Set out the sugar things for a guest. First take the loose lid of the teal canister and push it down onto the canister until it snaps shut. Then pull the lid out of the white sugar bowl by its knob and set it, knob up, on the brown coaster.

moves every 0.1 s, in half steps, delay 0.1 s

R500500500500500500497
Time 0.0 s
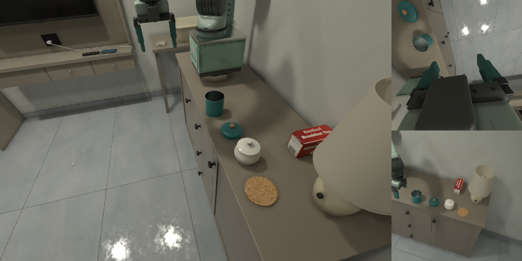C544 R467555409500600500403500477094e500456472

R508506497
R518518493500500500490
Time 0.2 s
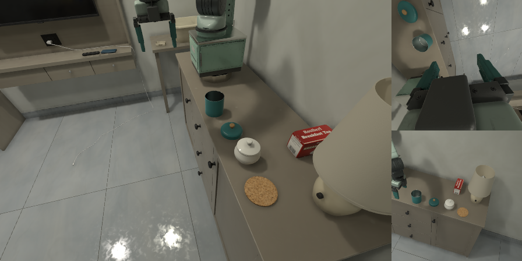C544 R467555409500600500403500477094e500456472

R539534486
R555550478500500500493
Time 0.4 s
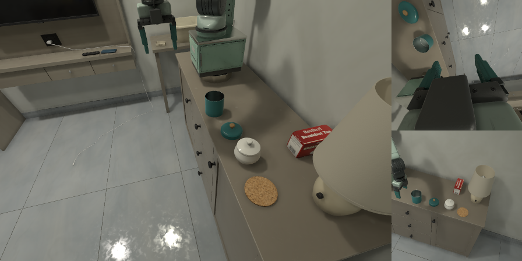C544 R469557408500600500403500477084e500456471

R569560473
R576566470500500500492
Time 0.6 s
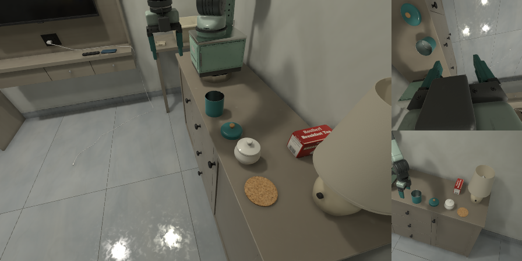C544 R476563406500600500403500477077e501457469

R576566470
R576566470500500500493
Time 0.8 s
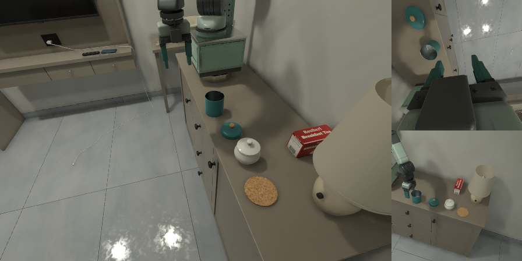C544 R484570403500600500403500477069e502459464

R576568470
R581570470500500500492
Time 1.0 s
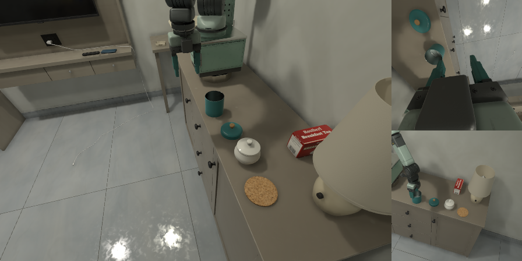C544 R492577400500600500403500477062e504462459

R576568470
R579568469498500499494
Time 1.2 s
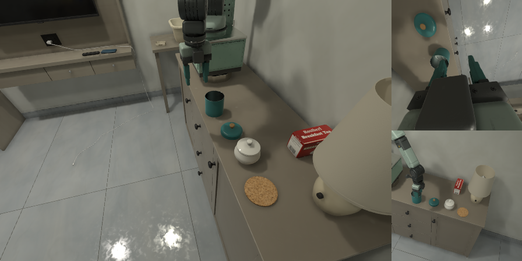C544 R500584397500600501403500477054e507465454

R575566469
R578570471498500499497
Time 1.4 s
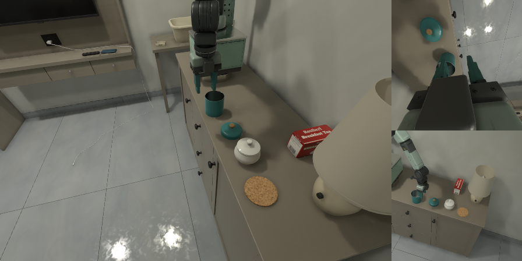C544 R507591394500600500403500477048e510469448

R576572472500500500500
R574570471
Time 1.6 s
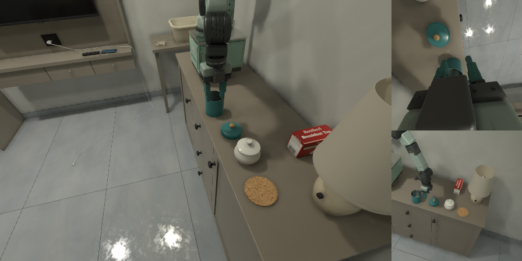C544 R515598391500600500403500477045e515474443

R567566472
R555556478
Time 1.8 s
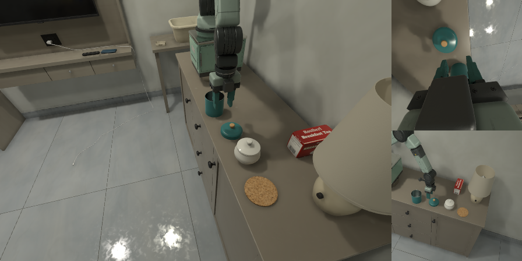C544 R523605388500600500403500477045e519479437

R542544484
R529530489
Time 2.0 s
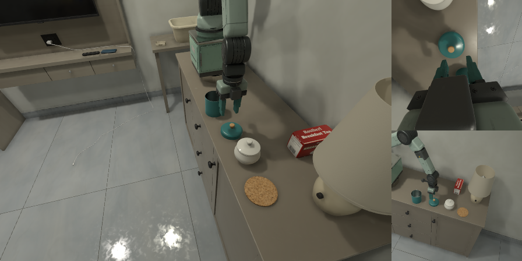C544 R528611386500600500403500477045e523485433

R516518494
hold
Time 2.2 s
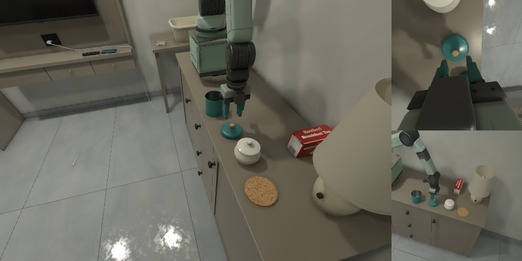C544 R531614385500600500403500477045e525487431

hold
hold
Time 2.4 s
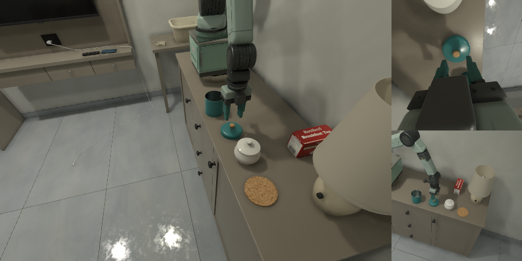C544 R531614385500600500403500477045e526488431

R500500500
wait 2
R500502500
R501512498
R501528498500500500494
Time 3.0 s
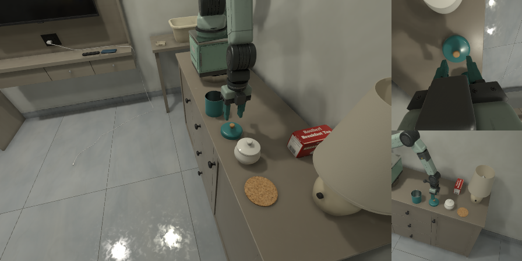C544 R531614385500600500403500477045e526488431

R503544499
R503550499500500500491
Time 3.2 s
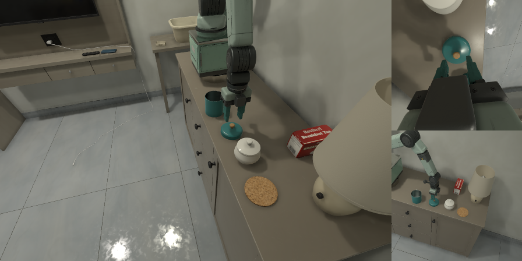C544 R531617385500600500403500477045e526490430

R501546498
R499534497
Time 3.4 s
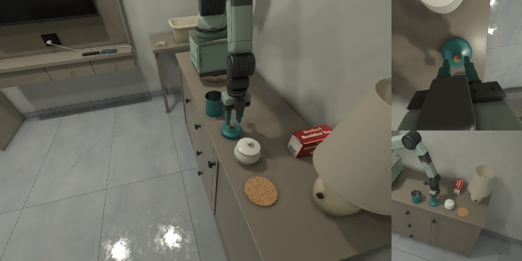C544 R531622385500600500403500477036e526494427

R500520500
hold
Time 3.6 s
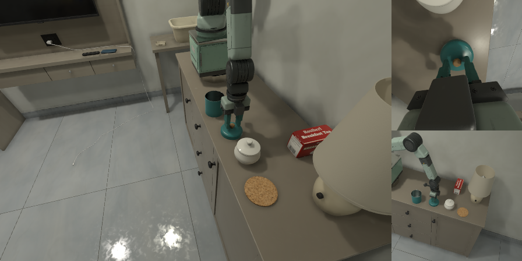C544 R531626384500600500403500477036e527497426

R500500500
R500498500500500500464
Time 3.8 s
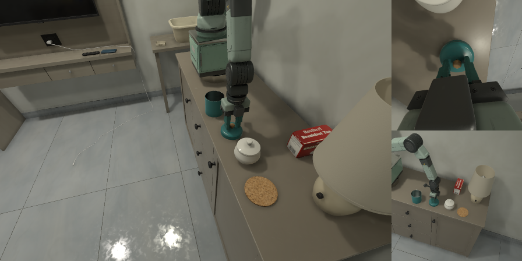C544 R531627384500600500403500477036e527498425

hold
R500500500
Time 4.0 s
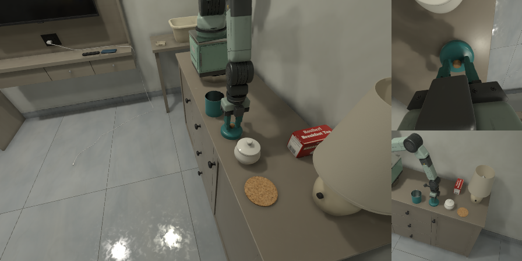C544 R531627384500600500403500477035e527498426

hold
hold
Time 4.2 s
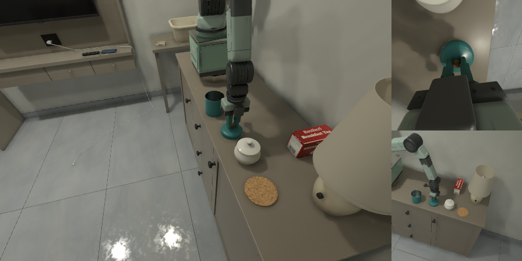C544 R531627384500600500403500477019e527498426

hold
R500484500
R498464504
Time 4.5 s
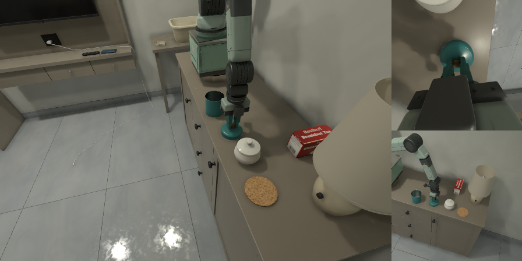C544 R531627384500600500403500477019e527498426

R495438511
R490420524
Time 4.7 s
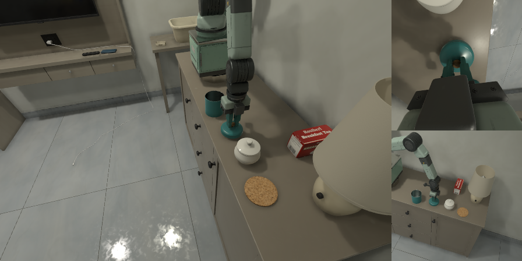C544 R531623385500600500403500477019e527495427

R486408533
R482406540
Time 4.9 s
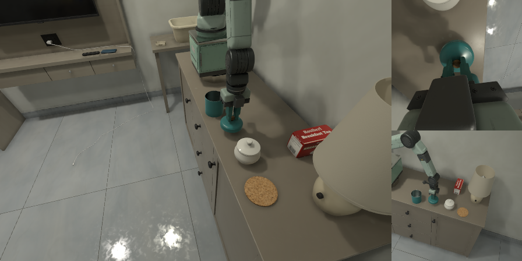C544 R530615387500600500403500477019e526488431

R476416555
R469432570
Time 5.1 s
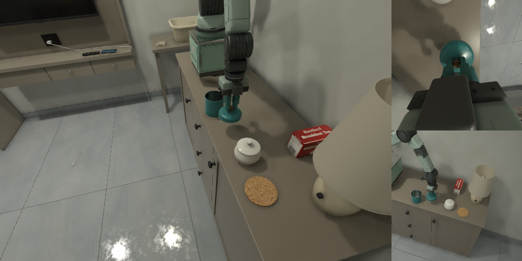C544 R529606391500600500403500477019e524480437

R464452582
R464466587
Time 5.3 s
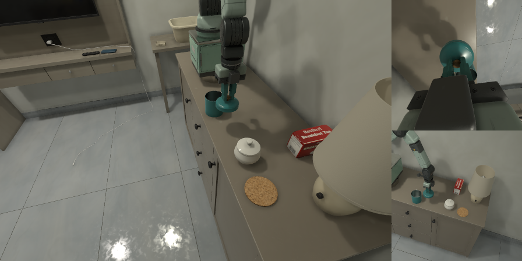C544 R526598398500600500403500477019e522473444

R465482579
R471490566
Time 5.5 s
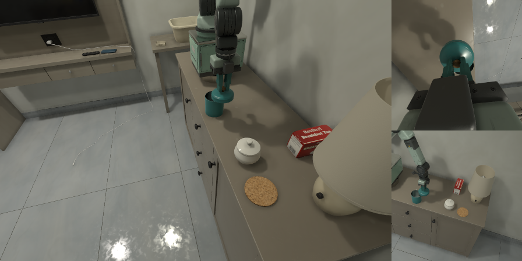C544 R522595406500600500403500477019e519467450

R478496549
R487500534
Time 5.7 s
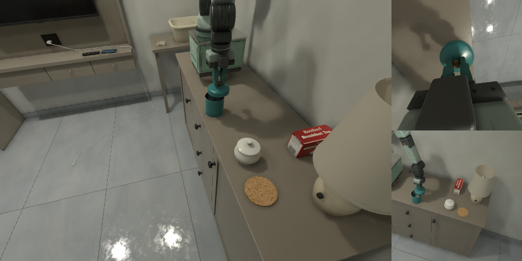C544 R519594413500600500403500477019e518464454

R493500516
hold
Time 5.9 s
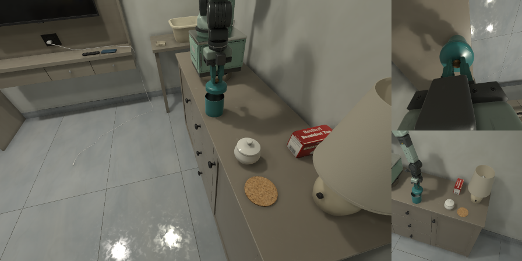C544 R517593417500600500403500477019e517463456

hold
hold
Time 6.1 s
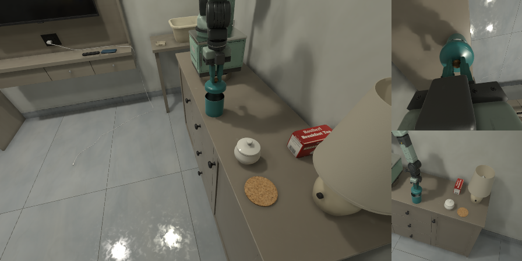C544 R517593418500600500403500477019e517463456

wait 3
R498518504
R497536507
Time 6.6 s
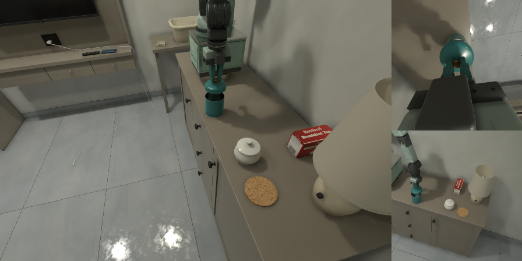C544 R517594418500600500403500477019e517463456

R499548508
R500546504
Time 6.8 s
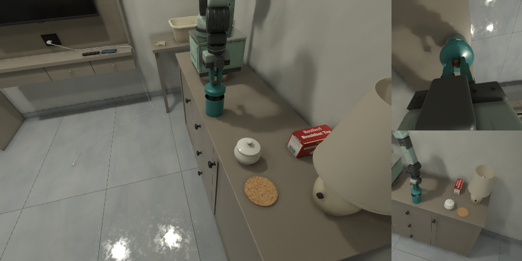C544 R516598419500600500403500477019e516464454

R499542502
R500536500
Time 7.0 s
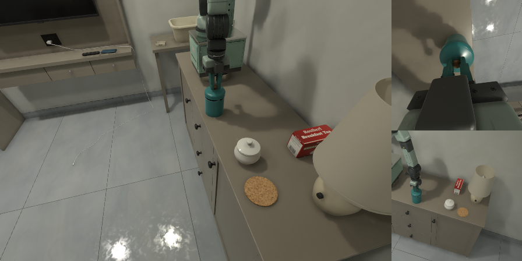C544 R516603419500600500403500477019e516468450

R500532500
R500528500
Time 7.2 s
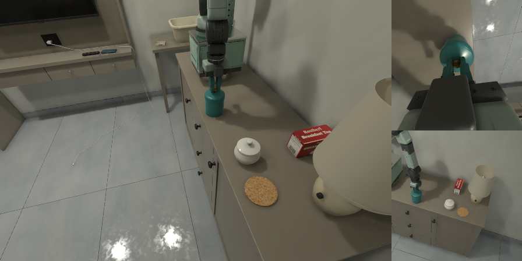C544 R516607419500600500403500477019e516470447

R500518500
R500516500
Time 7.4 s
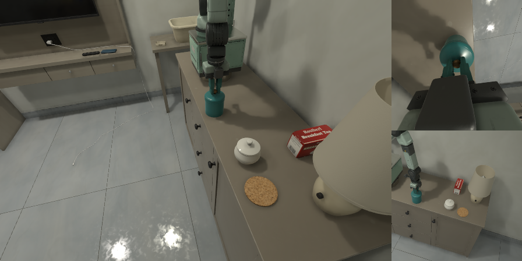C544 R516608419500600500403500477019e516471445

hold
hold
R500510500
R500506500500500500525
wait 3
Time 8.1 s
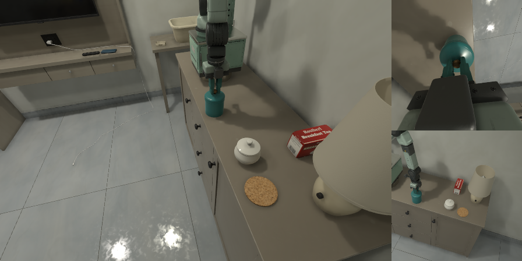C544 R516608419500600500403500477024e516472445

hold
hold
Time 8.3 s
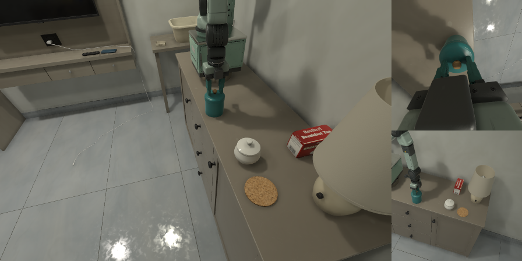C544 R516608419500600500403500477044e516472444

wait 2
R500480500
R503464493498500499500
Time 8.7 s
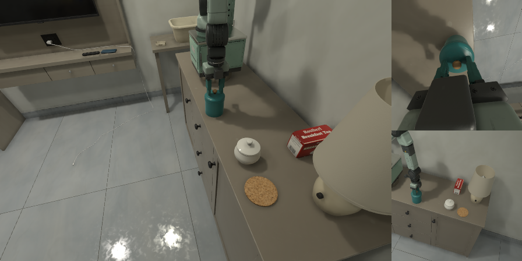C544 R516608419500600500403500477044e516472444

R513464460493500497500
R525476424488500497500
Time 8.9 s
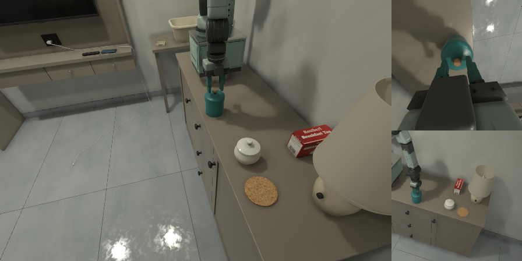C544 R517604418500600499403500477044e516469447

R532488398484500497500
R538494388482500496500
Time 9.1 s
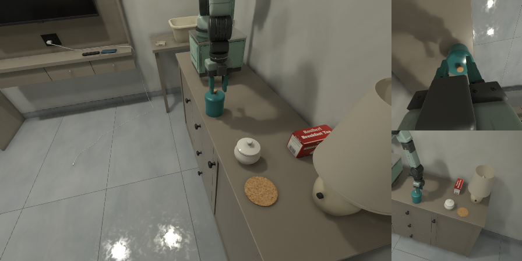C544 R520602409501600495403500477044e517469448

R537498385480500496500
R538498383480500496500
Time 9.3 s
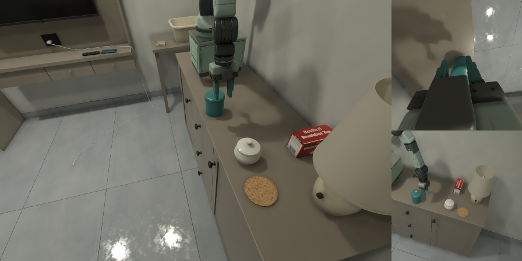C544 R524601397503599488403500477044e518471445

R538498388480500496500
R538498388480500496500
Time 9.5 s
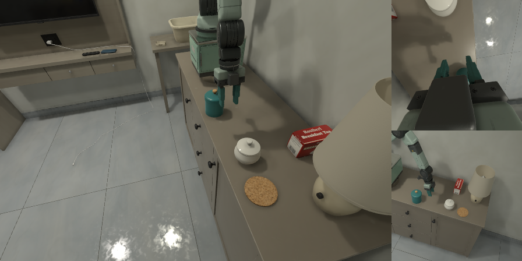C544 R528601386504598481403500477044e520474442

R536498387480500496500
R536498387480500496500
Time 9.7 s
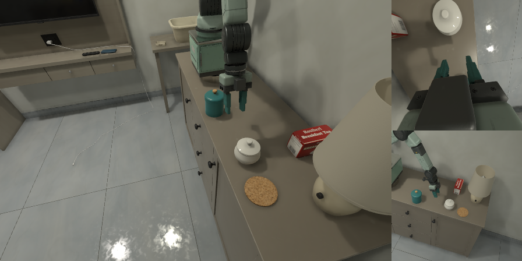C544 R531601374506597475403500477044e521478439

R533498401483500495500
R529498414485500495500
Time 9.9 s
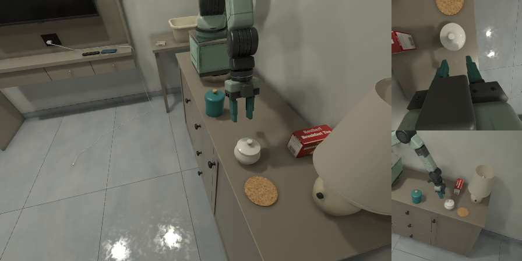C544 R535601363507595469403500477044e523482435

R521498437488500497500
R513498460492500499500
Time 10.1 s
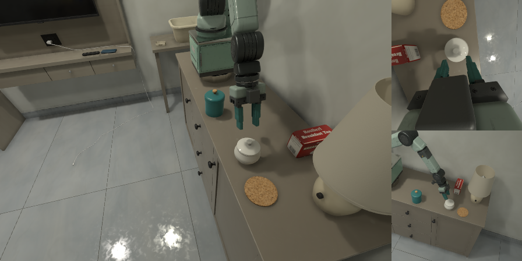C544 R538601355509593464403500477044e524486432

R504500480
hold
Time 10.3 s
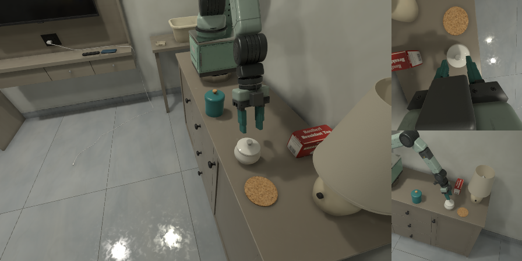C544 R539601352509592462403500477044e525488431

hold
hold
hold
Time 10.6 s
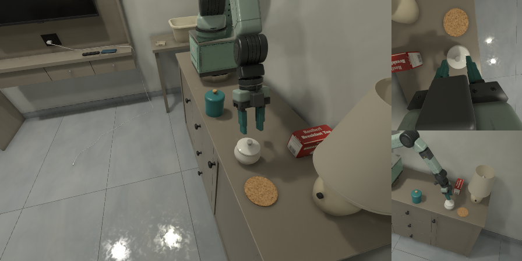C544 R539601351509592462403500477044e525489430

R501512494
R502528490500500500496
R502544490
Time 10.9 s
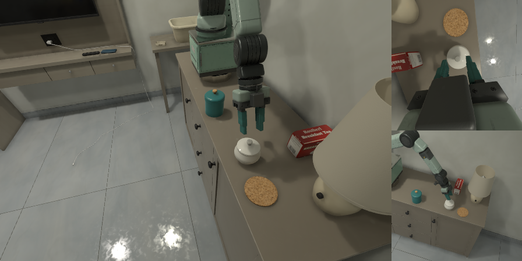C544 R539601351509592462403500477044e525489430

R501548492500500500496
R500546496
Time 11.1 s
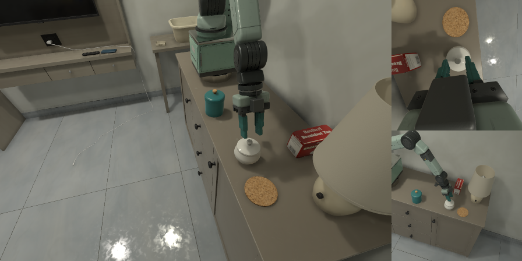C544 R540605350509592462403500477040e525493428

R501534498
R500520500
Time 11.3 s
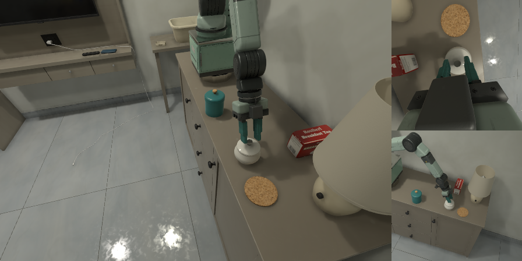C544 R540610349509592463403500477036e525496426

hold
hold
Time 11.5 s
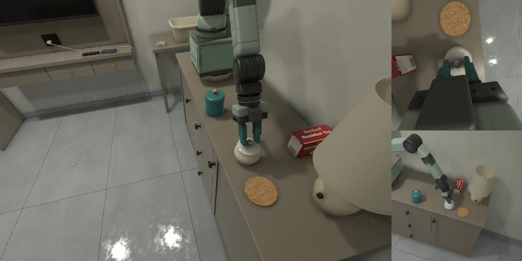C544 R540613349509592462403500477036e525498425

R500498500500500500464
hold
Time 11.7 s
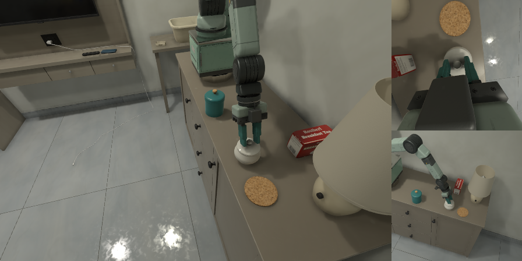C544 R540613349509592462403500477036e525498425

R500500500
hold
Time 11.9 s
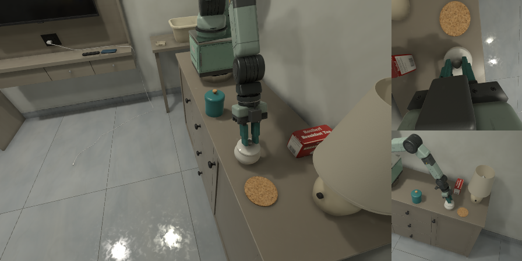C544 R540613349509592462403500477020e525498425

hold
hold
R500484500
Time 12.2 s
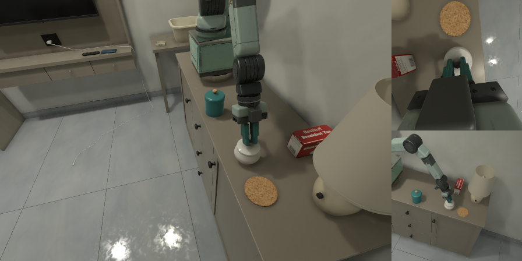C544 R540613349509592462403500477019e525498425

R500470496
R505464469
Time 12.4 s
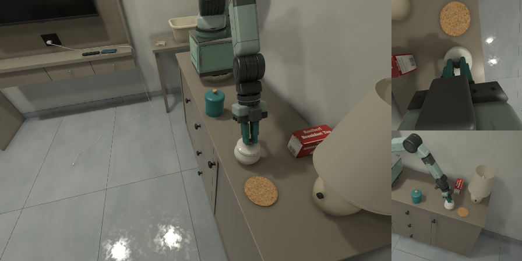C544 R540611349509592462403500477019e525498425

R510474441
R515486417
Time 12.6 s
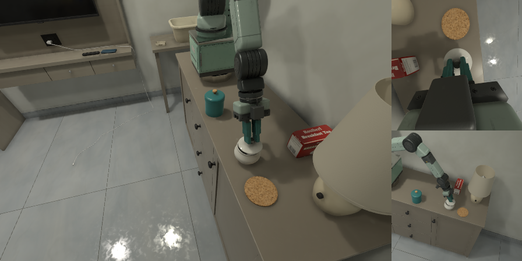C544 R540608345509592462403500477019e525496426

R514502408
R514518403
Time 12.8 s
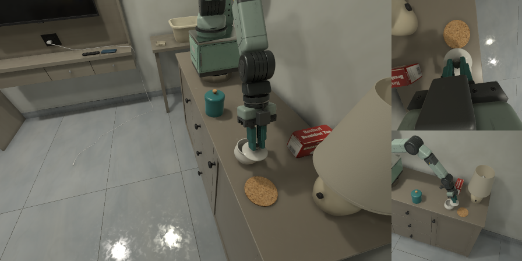C544 R542607337509592463403500477019e526501424

R515532411
R512544429
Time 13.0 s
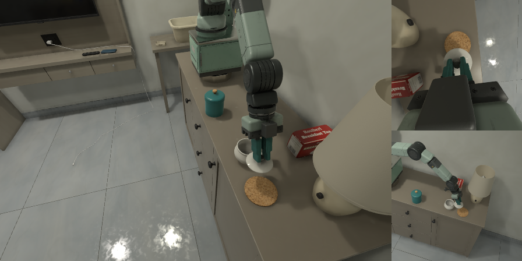C544 R543609327509592463403500477019e527511420

R509544449
R505538465
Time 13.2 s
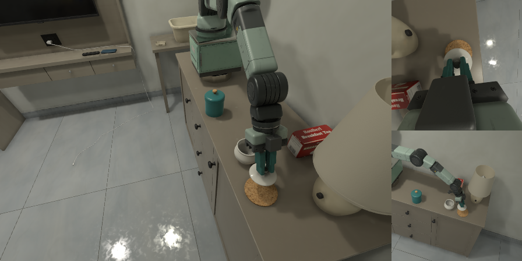C544 R544614320509592463403500477019e528524417

R503528477
hold
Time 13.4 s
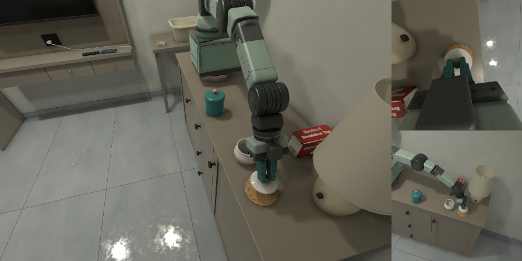C544 R545617317509592463403500477019e529535416

hold
hold
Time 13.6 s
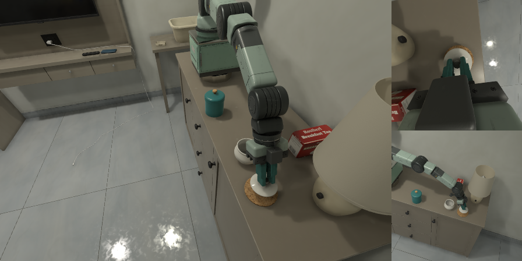C544 R545618317509592462403500477019e529539416

R500500500
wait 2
R499518502
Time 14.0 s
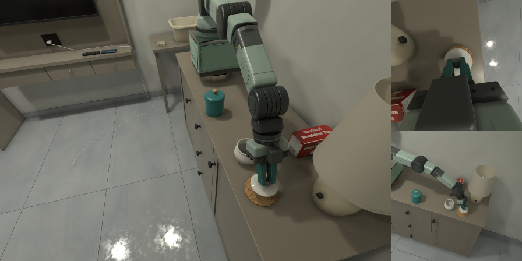C544 R545618317509592462403500477019e529539416

R498534504
R498542505
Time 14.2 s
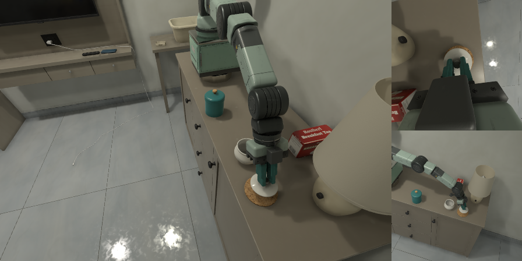C544 R545619317509592462403500477019e529540416

R499532502
R500520500
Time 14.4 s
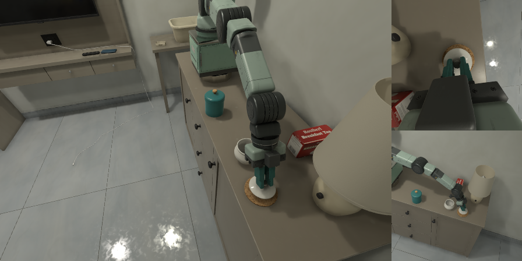C544 R545624317509592462403500477019e529543416

hold
hold
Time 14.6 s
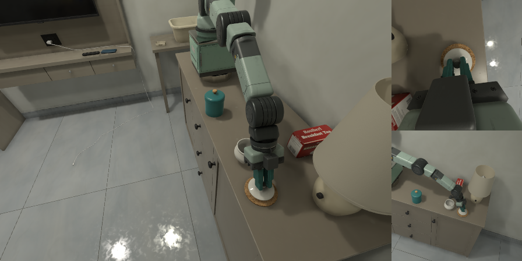C544 R545626317509592462403500477019e529545416

R499502502500500500525
hold
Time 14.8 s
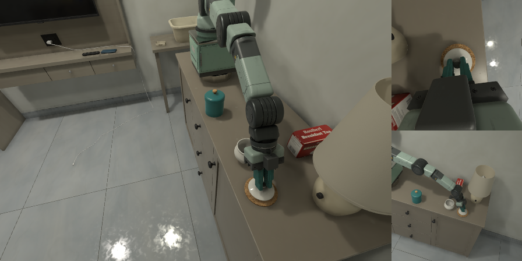C544 R545626317509592462403500477019e529546416

hold
hold
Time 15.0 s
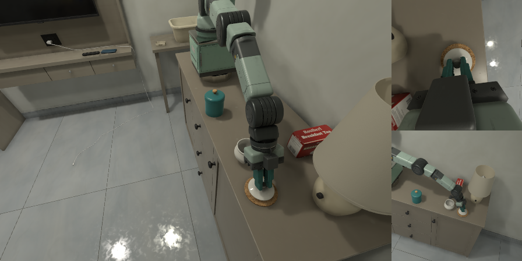C544 R545626317509592462403500477027e529545416

R501500498
hold
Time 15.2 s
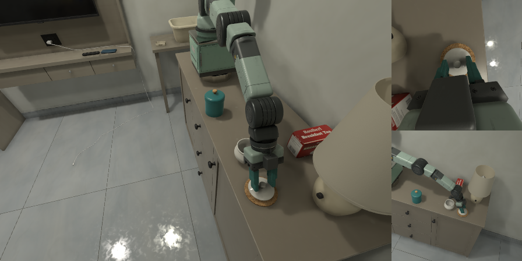C544 R545626317509592462403500477044e529545416

R502498501
R501486503
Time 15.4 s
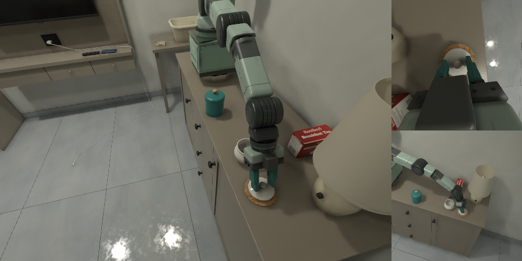C544 R545626317509592462403500477044e529546416

R499470506500500500503
R497450512
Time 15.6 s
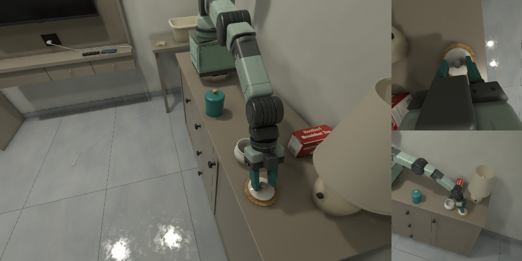C544 R545625318509592462403500477044e529544416

R495434517500500500506
R494428524
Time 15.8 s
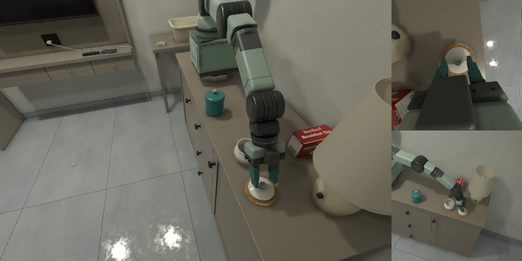C544 R545621319509592462403500477047e529536416

R493432525
R496444520
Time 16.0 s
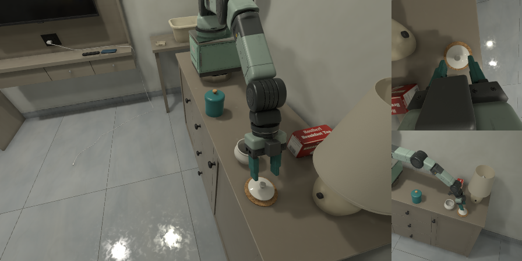C544 R544614321509592462403500477053e528526417

R498464514
R499484506
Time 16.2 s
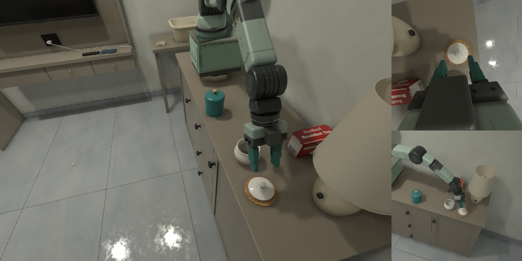C544 R543607323509592462403500477053e528518418

R499494502500500500503
hold
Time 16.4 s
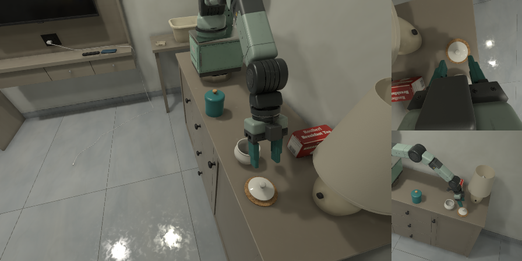C544 R543605324509592462403500477053e528515419

hold
hold
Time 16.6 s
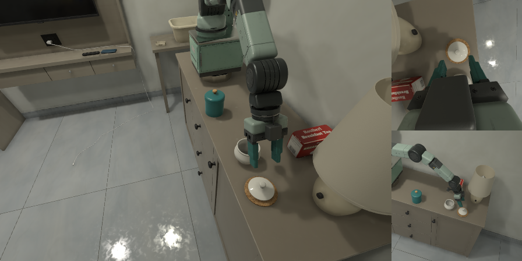C544 R543605324509592462403500477056e528515419

hold
hold
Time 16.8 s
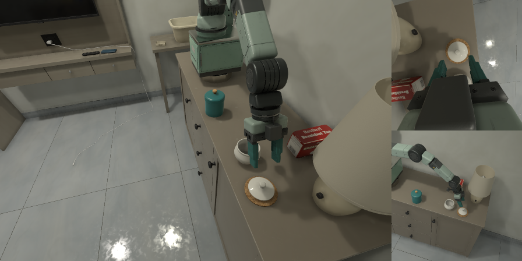C544 R543605324509592462403500477056e528515419

hold
hold
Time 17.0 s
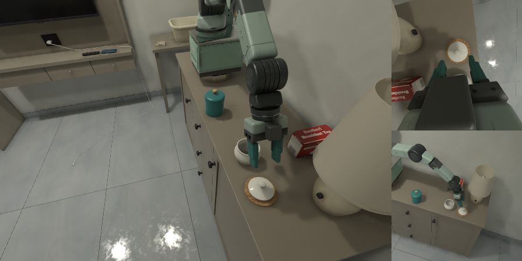C544 R543605324509592462403500477056e528515419

hold
hold
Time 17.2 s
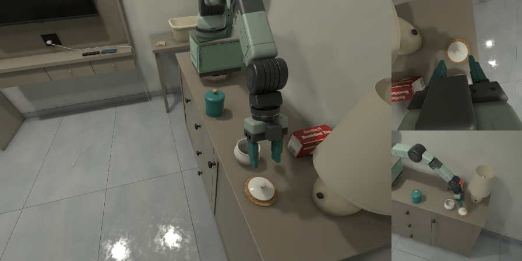C544 R543605324509592462403500477056e528515419

done
